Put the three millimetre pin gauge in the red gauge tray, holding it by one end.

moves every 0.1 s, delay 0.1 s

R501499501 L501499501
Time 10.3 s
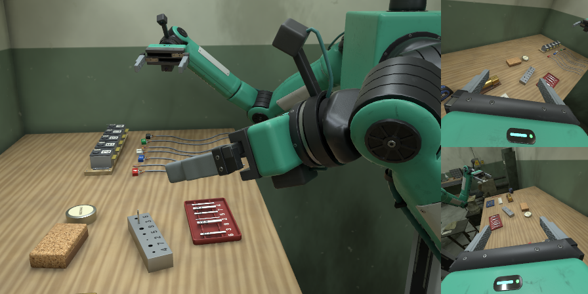C518 R458539535489526404401499511110e536580600 L496541365426538555560502580110e596590343

R501500501 L501498501
Re501498499 L501494500e499495499
Re504496499 L501490500e500490500
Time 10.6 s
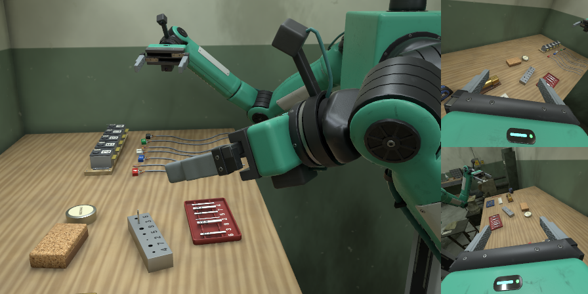C518 R458539535490527404401499511110e536580600 L496541365426538555560502580110e596590342

Re505493499 L502486501e500486500
Re506492499 L502483501e500484500
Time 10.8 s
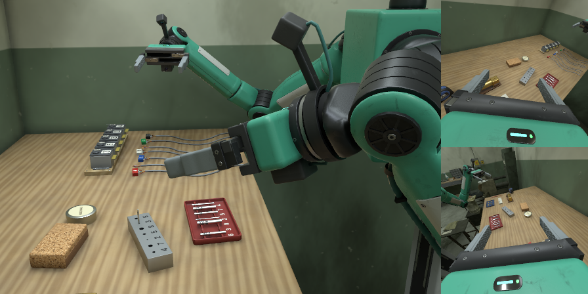C518 R458539535489526404401499511110e537579600 L496537365426538555560502580110e596587343

Re507491498 L501481501e499481500
Re508489498 L501480501e500480500
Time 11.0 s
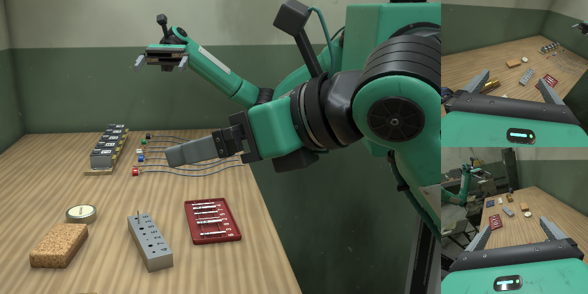C518 R458539535490526404401499511110e539577600 L496534365426538555560502580110e596583342

Re508489498 L501480501e500480500
Re507489498 L501480500e500481500
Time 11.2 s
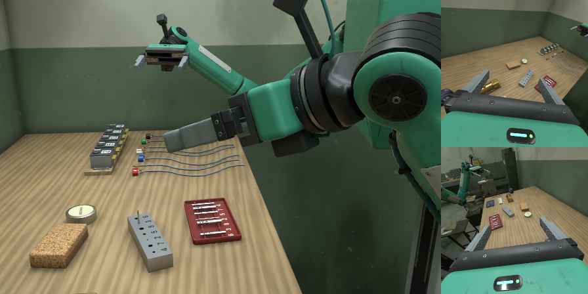C518 R458539535490526404401499511110e541574600 L496529365426538555560502580110e596579343

Re506491498 L501483500e499483499
Re504492499 L501486501e500487499
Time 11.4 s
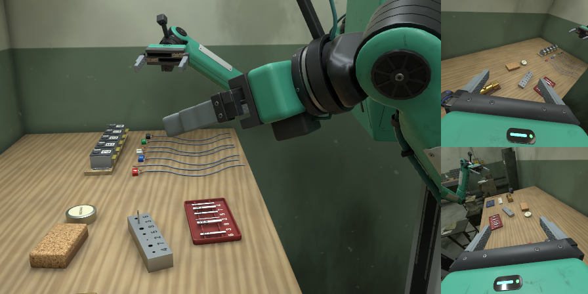C518 R458539535490526404401499511110e542572599 L496526365426538555560502580110e596575343

R501499500e502494499 L502490501e500490499
Re501496499 L502493501e499494500
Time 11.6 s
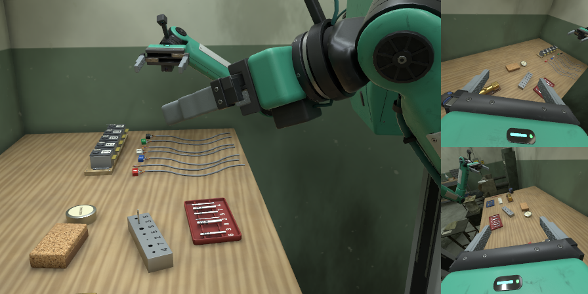C518 R458539535490526404401499511110e543571599 L496524365426538555560502580110e596573343

hold
hold
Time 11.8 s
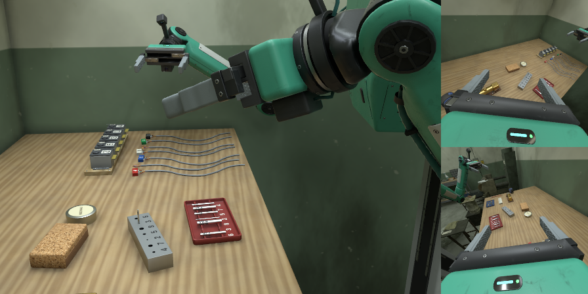C518 R458539535490527404401499511110e543571599 L496523365426538555560502580110e596573343

R501499500500500500460
R502500493500501500460
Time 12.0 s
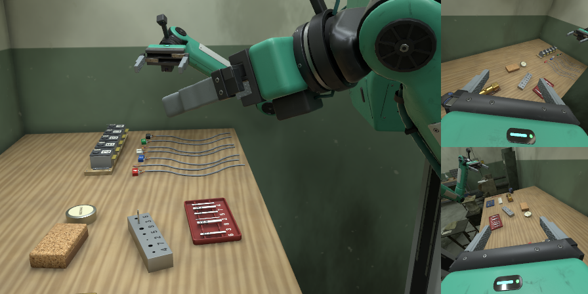C518 R458539535490527404401499511109e543571599 L496523365426538555560502580110e596573343

R504503484501501500460
R506508469503502499460 L501499500
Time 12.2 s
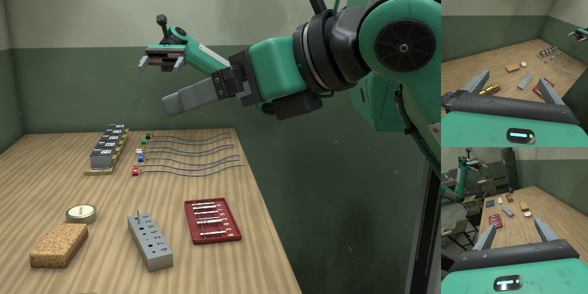C518 R458539533489527404401499511066e543572598 L496523365426538555560502580110e596573343

R507511457504504499466
R508514449505505498500
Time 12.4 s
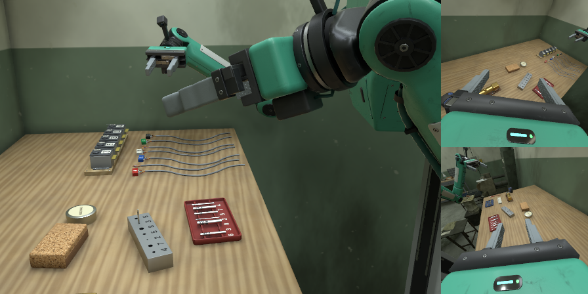C518 R459541525488529405401500513028e543574596 L496523365426538555560502580110e596573343

R509515447506506498500
R508516447507506498500
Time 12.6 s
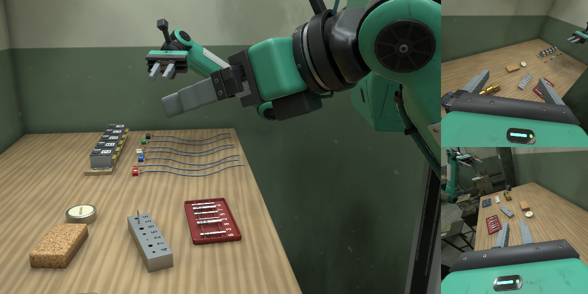C518 R461545511483534408402501518024e542575593 L496523365426538555560502580110e596573343

R508517448507506498500
R507517448507507498500
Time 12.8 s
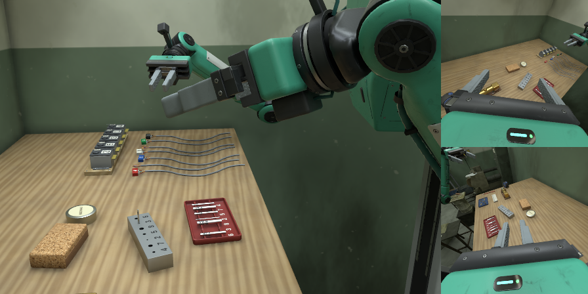C518 R462548502481538410402501521024e541577589 L496523365426538555560502580110e596573343

R507517448507507497500
R507518448508508497500
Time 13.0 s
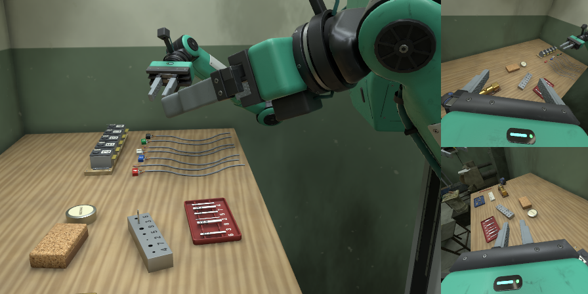C518 R463552491477543413404502526024e538578584 L496523365426538555560502580110e596573343

R507520448508508497500
R507521449508508498500
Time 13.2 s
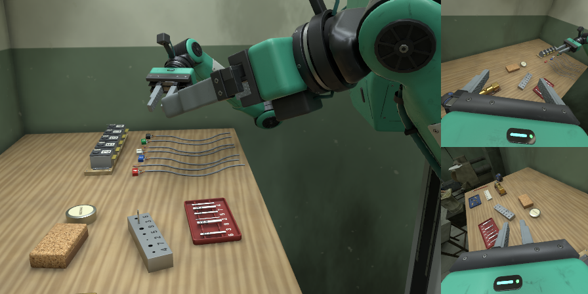C518 R464556480473549417405502532024e536579578 L496523365426538555560502580110e596573343

R506523450509508497500e491512451
R505525451509508497500e500521435
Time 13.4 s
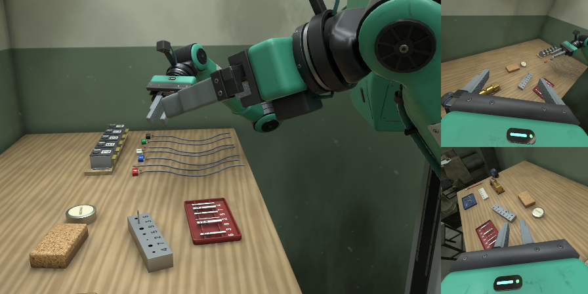C518 R465562467469556423408502538024e533581569 L496523365426538555560502580110e596573343

R504527451509508497500e510524425
R502530453509508497500e519522422
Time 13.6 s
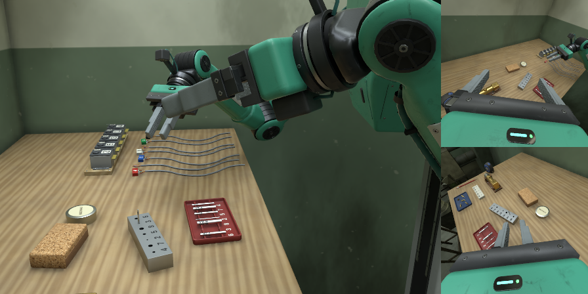C518 R466566459467560427409502542024e535586553 L496523365426538555560502580110e596573343

R501532458508508497500e524518426
R500533466506506498500e523513442
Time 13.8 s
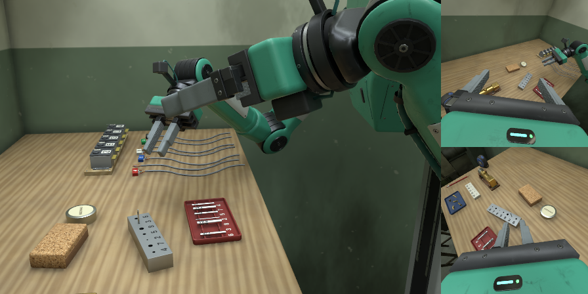C518 R466573449464565433412501547024e540590538 L496523365426538555560502580110e596573343

R498530475504504499500e515506465
R497522485
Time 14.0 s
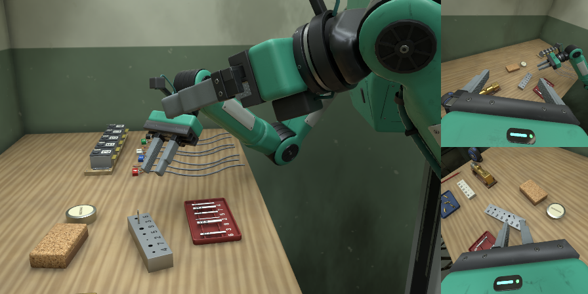C518 R465580441463568437414501551024e543591530 L496523364426538555560502580110e596573343

R498514493
R500506498
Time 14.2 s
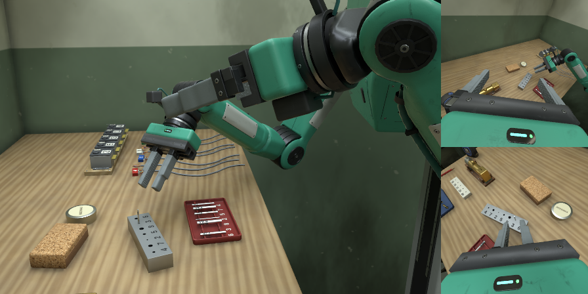C518 R464584438462568438414500552024e544592528 L496523365426538555560502580110e596573343

hold
R501499501
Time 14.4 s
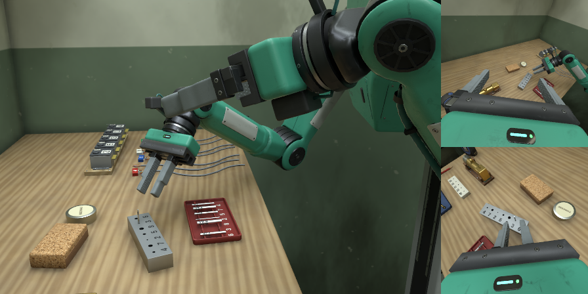C518 R464585438462568438414500552024e544592528 L496523365426538555560502580110e596573343

hold
hold
hold
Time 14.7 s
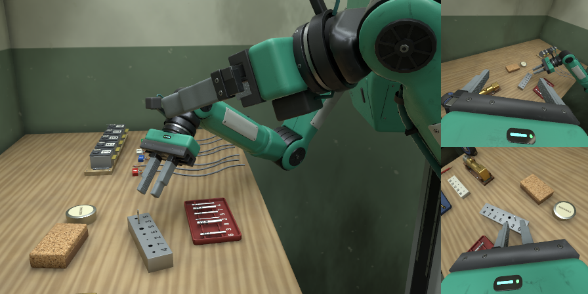C518 R464585438462568438414500552024e544592528 L496523365426538555560502580110e596573343

R501498501
R502497502
hold
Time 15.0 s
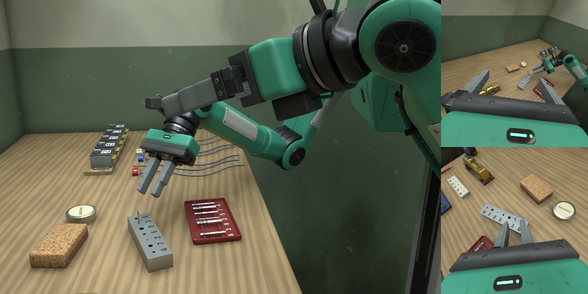C518 R464585438462568438414500552024e544592528 L496523365426538555560502580110e596573343

hold
hold
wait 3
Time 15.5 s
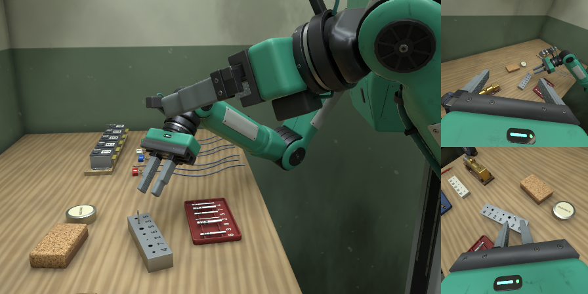C518 R464585439462568438414500552024e544592529 L496523365426538555560502580110e596573343

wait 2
R499503498
R497507495
R496510493
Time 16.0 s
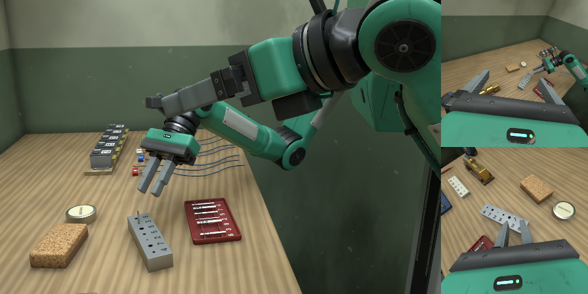C518 R463586437462568438414500552024e545592528 L496523365426538555560502580110e596573343

R496512492
R496512492
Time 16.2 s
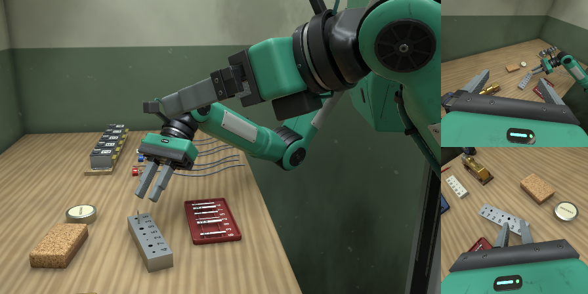C518 R463588436462568438414500552024e545592527 L496523365426538555560502580110e596573343

R496510493
R497506495
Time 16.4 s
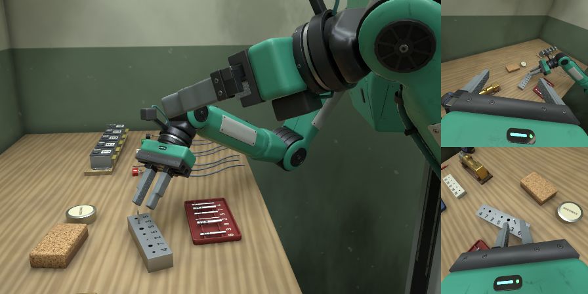C518 R461591434462569438414500552024e545592526 L496523365426538555560502580110e596573343

R499503498
R500501500
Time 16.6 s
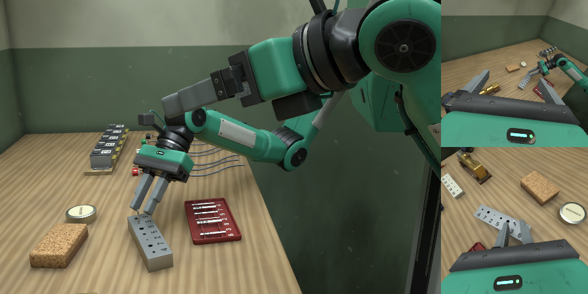C518 R461592433462568438414500552024e545591525 L496523365426538555560502580110e596573343

hold
hold
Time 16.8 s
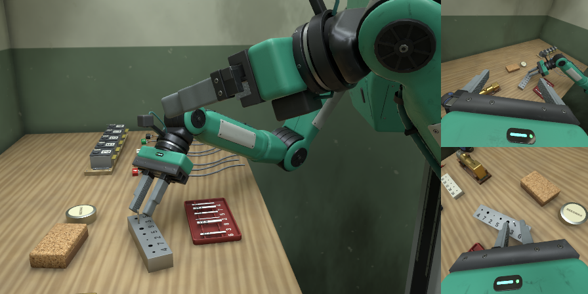C518 R461593433462568438414500552024e545591525 L496523365426538555560502580110e596573343

hold
R501499501500500500476
hold
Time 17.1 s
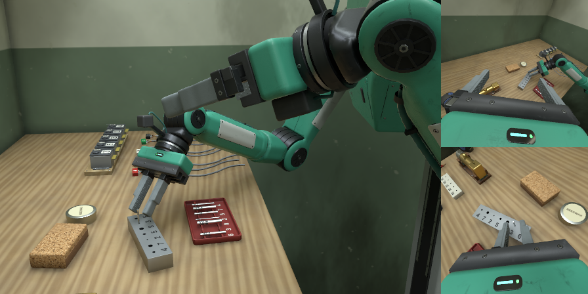C518 R461593433462568438414500552005e545591525 L496523365426538555560502580110e596573343

hold
hold
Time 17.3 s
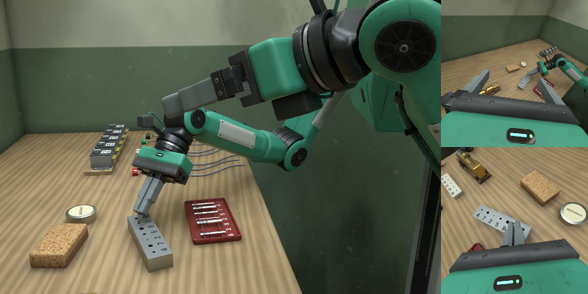C518 R461593433462569438414500552002e545591525 L496523365426538555560502580110e596573343

R501497501
R501495501
R501490501
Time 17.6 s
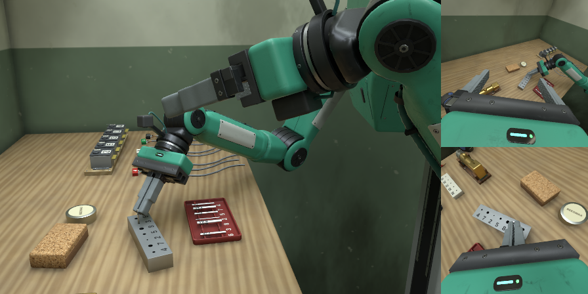C518 R461592433462568438414500552002e545591525 L496523365426538555560502580110e596573343

R501485501
R501483501e492494499
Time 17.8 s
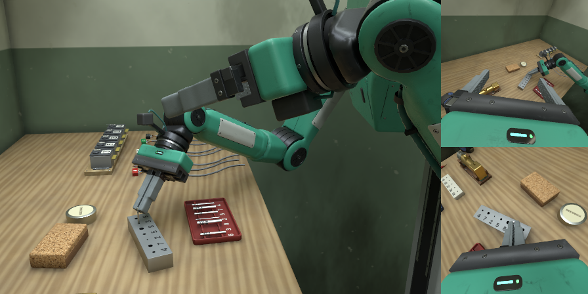C518 R461590433462568438414500552002e544591524 L496523365426538555560502580110e596573343

R501484501e492494500
R501488501
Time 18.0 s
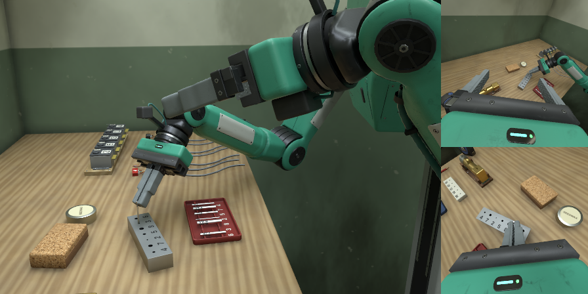C518 R461586433462569438414500552002e542589525 L496523365426538555560502580110e596573343

R501493500
hold
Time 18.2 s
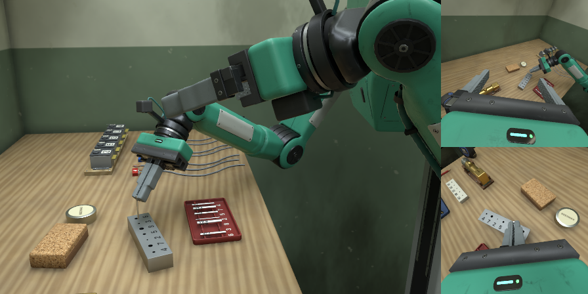C518 R461585433462568438414500552002e542589524 L496523365426538555560502580110e596573343

hold
hold
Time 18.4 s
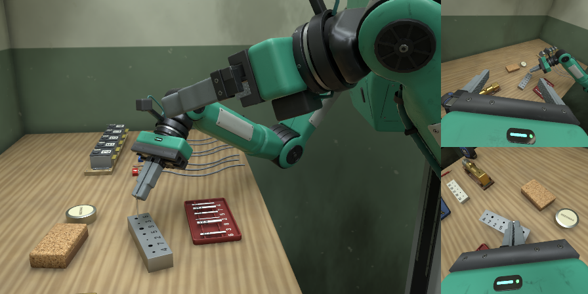C518 R461585433462569438414500552002e542589524 L496523365426538555560502580110e596573343

R503498502503496505500
R506497502507492511500
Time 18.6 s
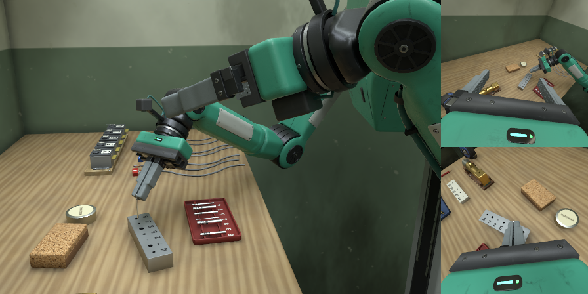C518 R461585433462569438413497550002e541589525 L496523365426538555560502580110e596573343

R511497502514485520500
R516497502521479528500e485494525
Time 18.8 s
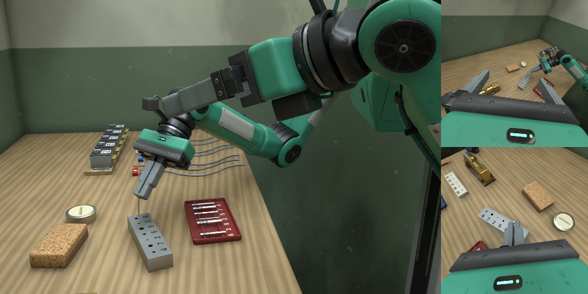C518 R463584433459569440411482541002e540589528 L496523365426538555560502580110e596573343

R522498503526475531500e481490529
R526499503529474531500e479487527
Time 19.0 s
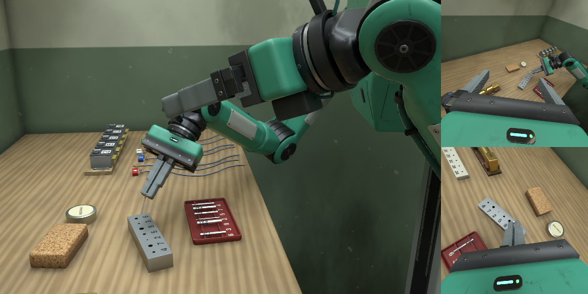C518 R467584434453570446413455519002e536587535 L496523365426538555560502580110e596573343

R530501503531474529500e478483523
R532503504533474527500e476480518
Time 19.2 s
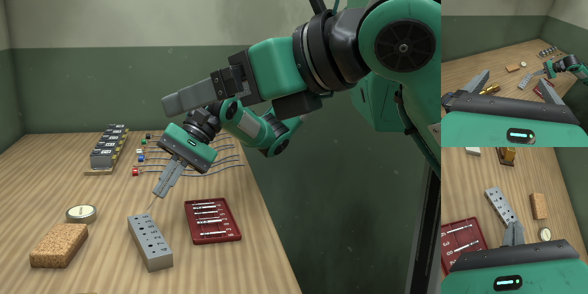C518 R475584434445570454428433483002e532584540 L496523365426538555560502580110e596573343

R533504504534473525500e475476512
R533506504536472523500e473473506
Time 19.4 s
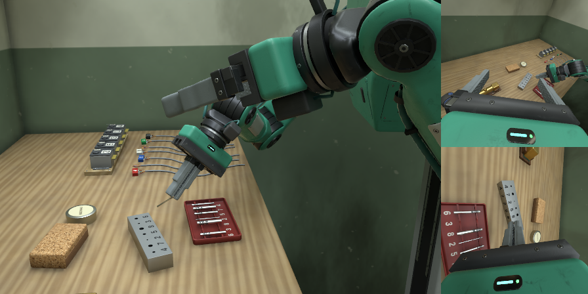C518 R482586435441571461447430453002e527579543 L496523365426538555560502580110e596573343

R533508503537473520500e473469498
R531509503539473518500e473467491
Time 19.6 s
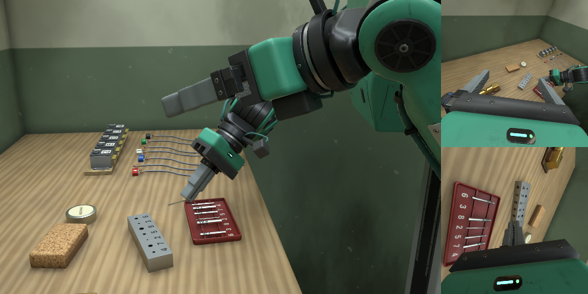C518 R487587435438571466463436432002e521573543 L496523365426538555560502580110e596573343

R528510502539472516500e475465484
R525511502540473514500e477465479
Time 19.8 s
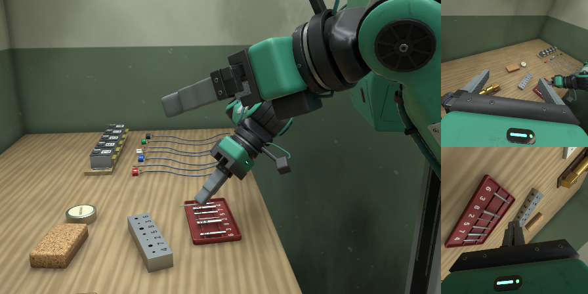C518 R493590436435572474486456411002e516566541 L496523365426538555560502580110e596573343

R519511502537475510500e481467477
R514510502532479507500e486472478
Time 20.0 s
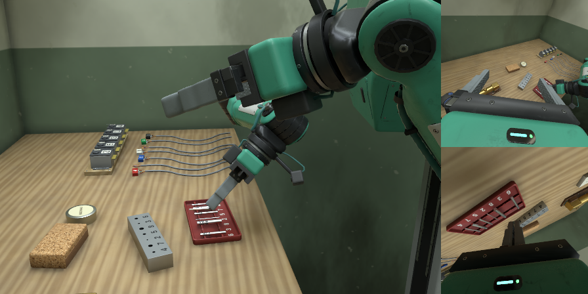C518 R497592436433572482507482402002e512559536 L496523365426538555560502580110e596573343

R509509502520487504500e493484486
R506509501508495501500e499496493
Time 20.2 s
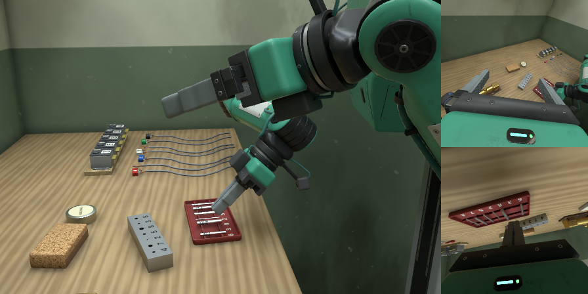C518 R498594436432572487518499402002e510555533 L496523365426538555560502580110e596573343

R503505501
R502501501
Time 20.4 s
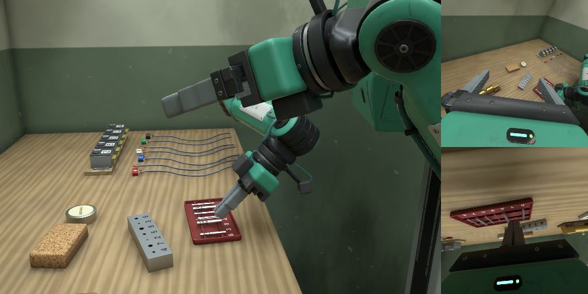C518 R499596436433573487519500402002e510555533 L496523365426538555560502580110e596573343

R501499501
hold
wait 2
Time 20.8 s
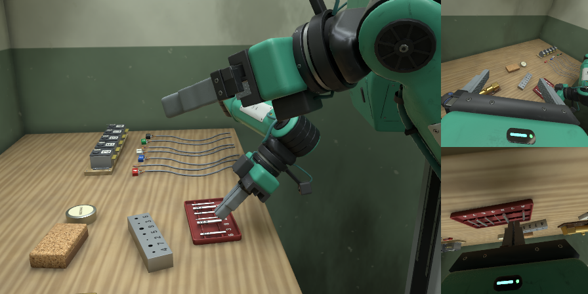C518 R499596436433573487519500402002e510555533 L496523365426538555560502580110e596573343

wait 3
R502503500
R502506500499500501500
R502508500
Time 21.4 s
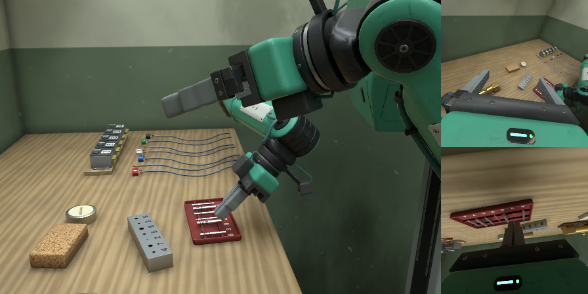C518 R499597436433573487518500402002e511556533 L496523365426538555560502580110e596573343

R502509500
R502508500
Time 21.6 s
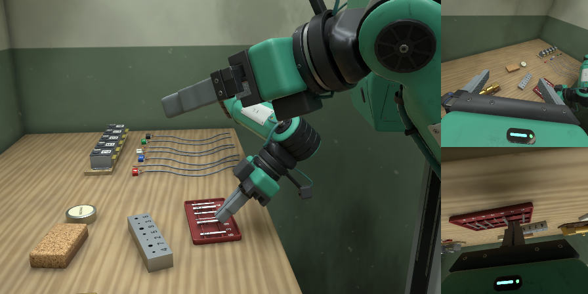C518 R499600436432572487518499402002e511557533 L496523365426538555560502580110e596573343

R501506500
R501503501
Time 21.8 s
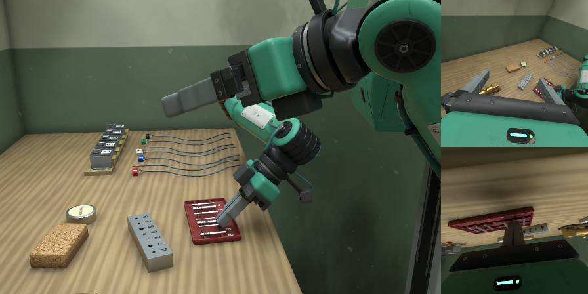C518 R499601436432572487519499402002e512558533 L496523365426538555560502580110e596573343

R501502501
R501500501
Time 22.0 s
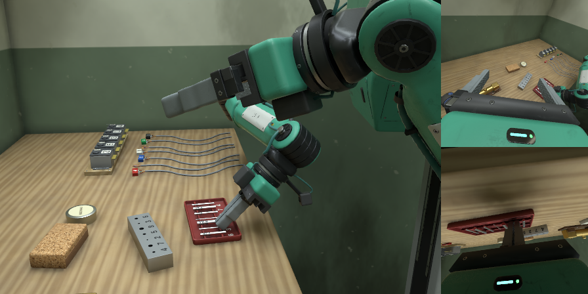C518 R499602436432572487519499402002e512558533 L496523365426538555560502580110e596573343

hold
hold
R501499501500499500510
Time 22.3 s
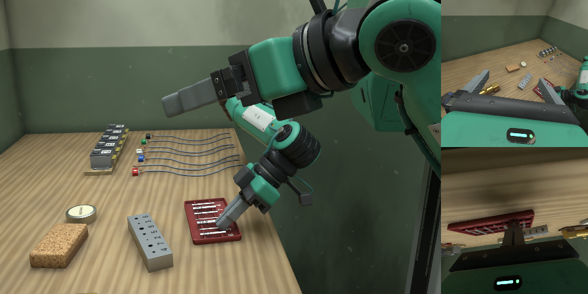C518 R499602436432572487519499402002e512558533 L496523365426538555560502580110e596573343

R501499501500499500507
hold
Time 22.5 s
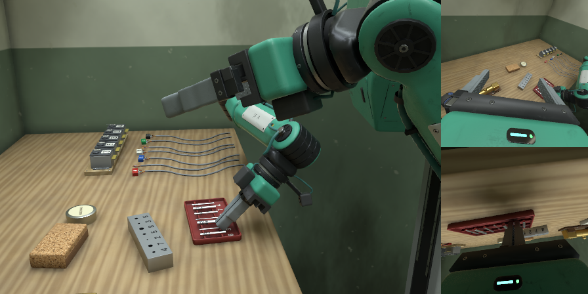C518 R499602436432572486519499402012e512558533 L496523365426538555560502580110e596573343

hold
R501498501
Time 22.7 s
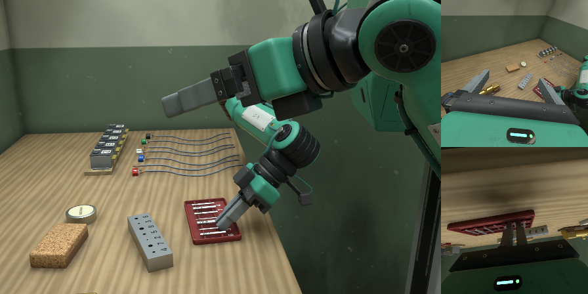C518 R499602436432572486519499402008e512558533 L496523365426538555560502580110e596573343

R501496501
R502492501
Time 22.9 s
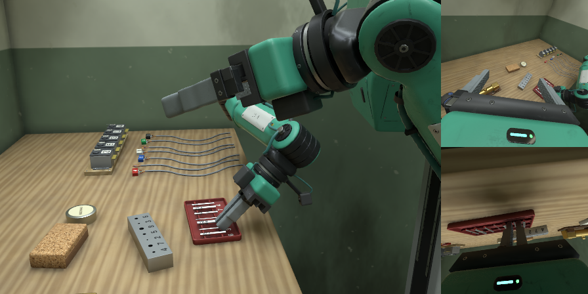C518 R499601436432572486519499402008e512558533 L496523365426538555560502580110e596573343

R503488501
R503486501e496493498
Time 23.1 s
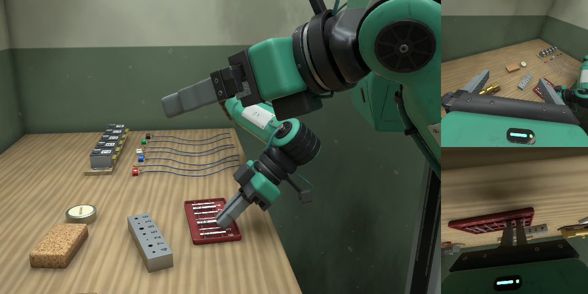C518 R500599436432572486519499402008e511557533 L496523365426538555560502580110e596573343

R503485501e496493497
R502488501e497495498
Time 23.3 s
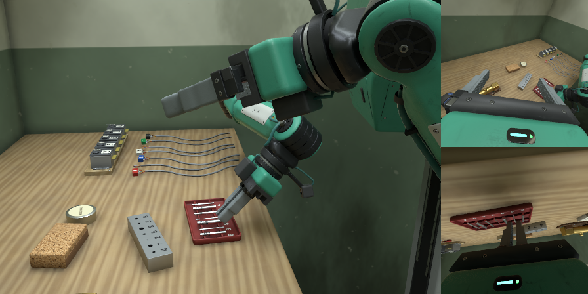C518 R500595436432572486519499402008e510556533 L496523365426538555560502580110e596573343

hold
R501498501
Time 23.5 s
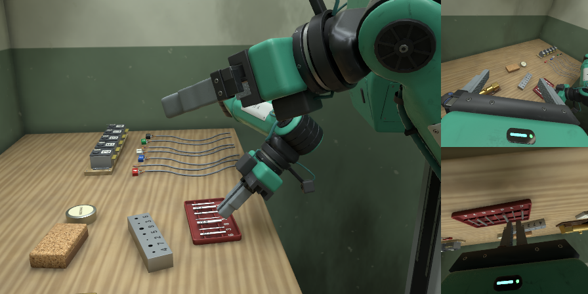C518 R500595436432572486519499402008e510555533 L496523365426538555560502580110e596573342

hold
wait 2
R506489502500500500540
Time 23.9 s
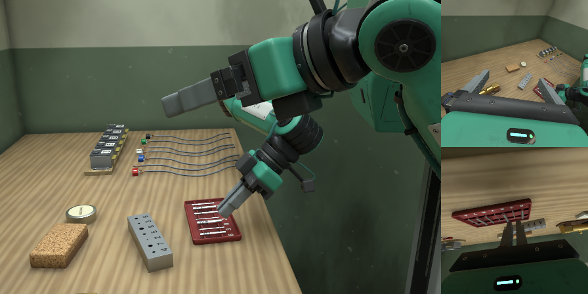C518 R500595436432572486519499402008e510555533 L496523365426538555560502580110e596573342

R513479503500500500540
R518470504499500500534
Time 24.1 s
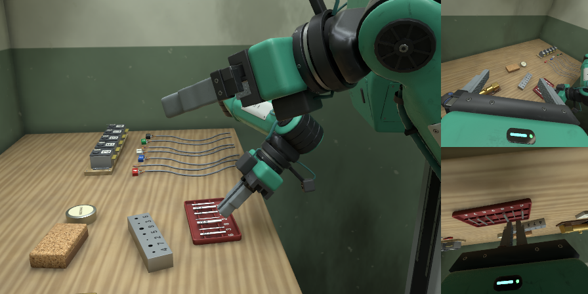C518 R502592436432572486519499402027e510554532 L496523365426538555560502580110e596573342

R519468504e497490493
R515474504500501500500
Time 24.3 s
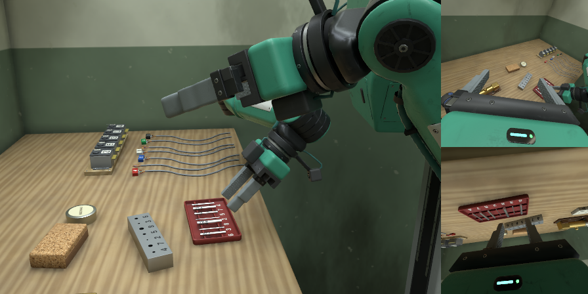C518 R506584437433572485520498402050e509553531 L496523365426538555560502580110e596573343

R510483503
R506492502
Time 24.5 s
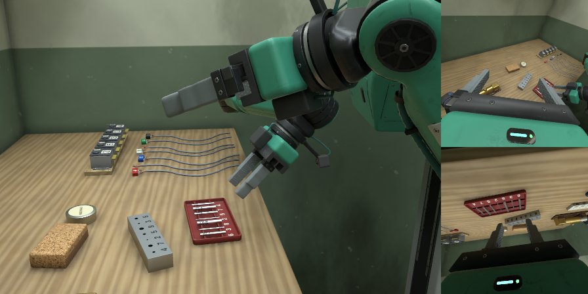C518 R508581438433572486519499402050e509551530 L496523365426538555560502580110e596573343

hold
R501499501
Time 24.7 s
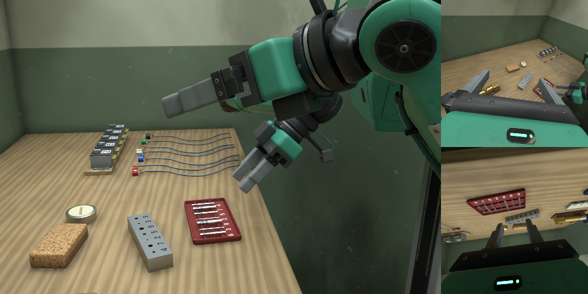C518 R509580438433572486519499402050e509551530 L496523365426538555560502580110e596573343

hold
hold
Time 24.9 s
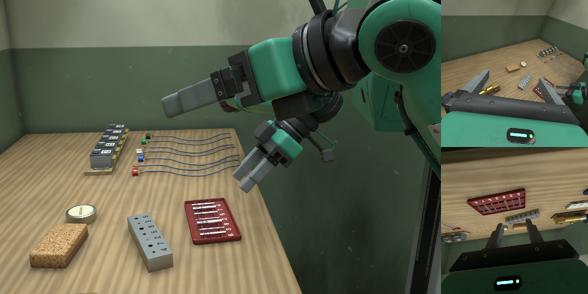C518 R509580438432572486519499402050e509551530 L496523365426538555560502580110e596573343

hold
hold
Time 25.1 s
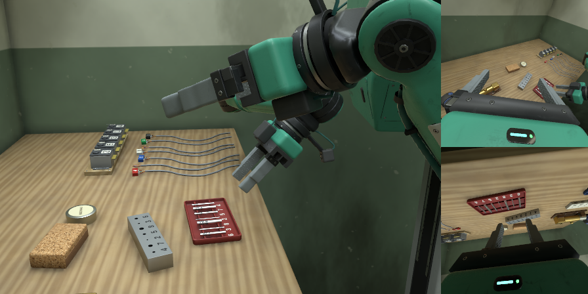C518 R509580438432572486519499402050e509551530 L496523365426538555560502580110e596573343

hold
hold
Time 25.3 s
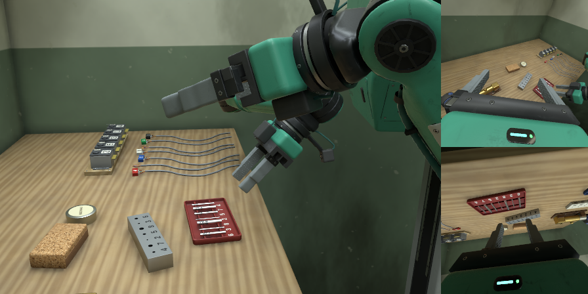C518 R509580438432572486519499402050e509551530 L496523365426538555560502580110e596573343

hold
hold
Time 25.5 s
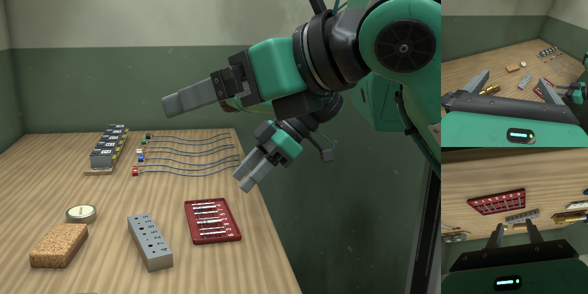C518 R509580438432572486519499402050e509551530 L496523365426538555560502580110e596573343

done
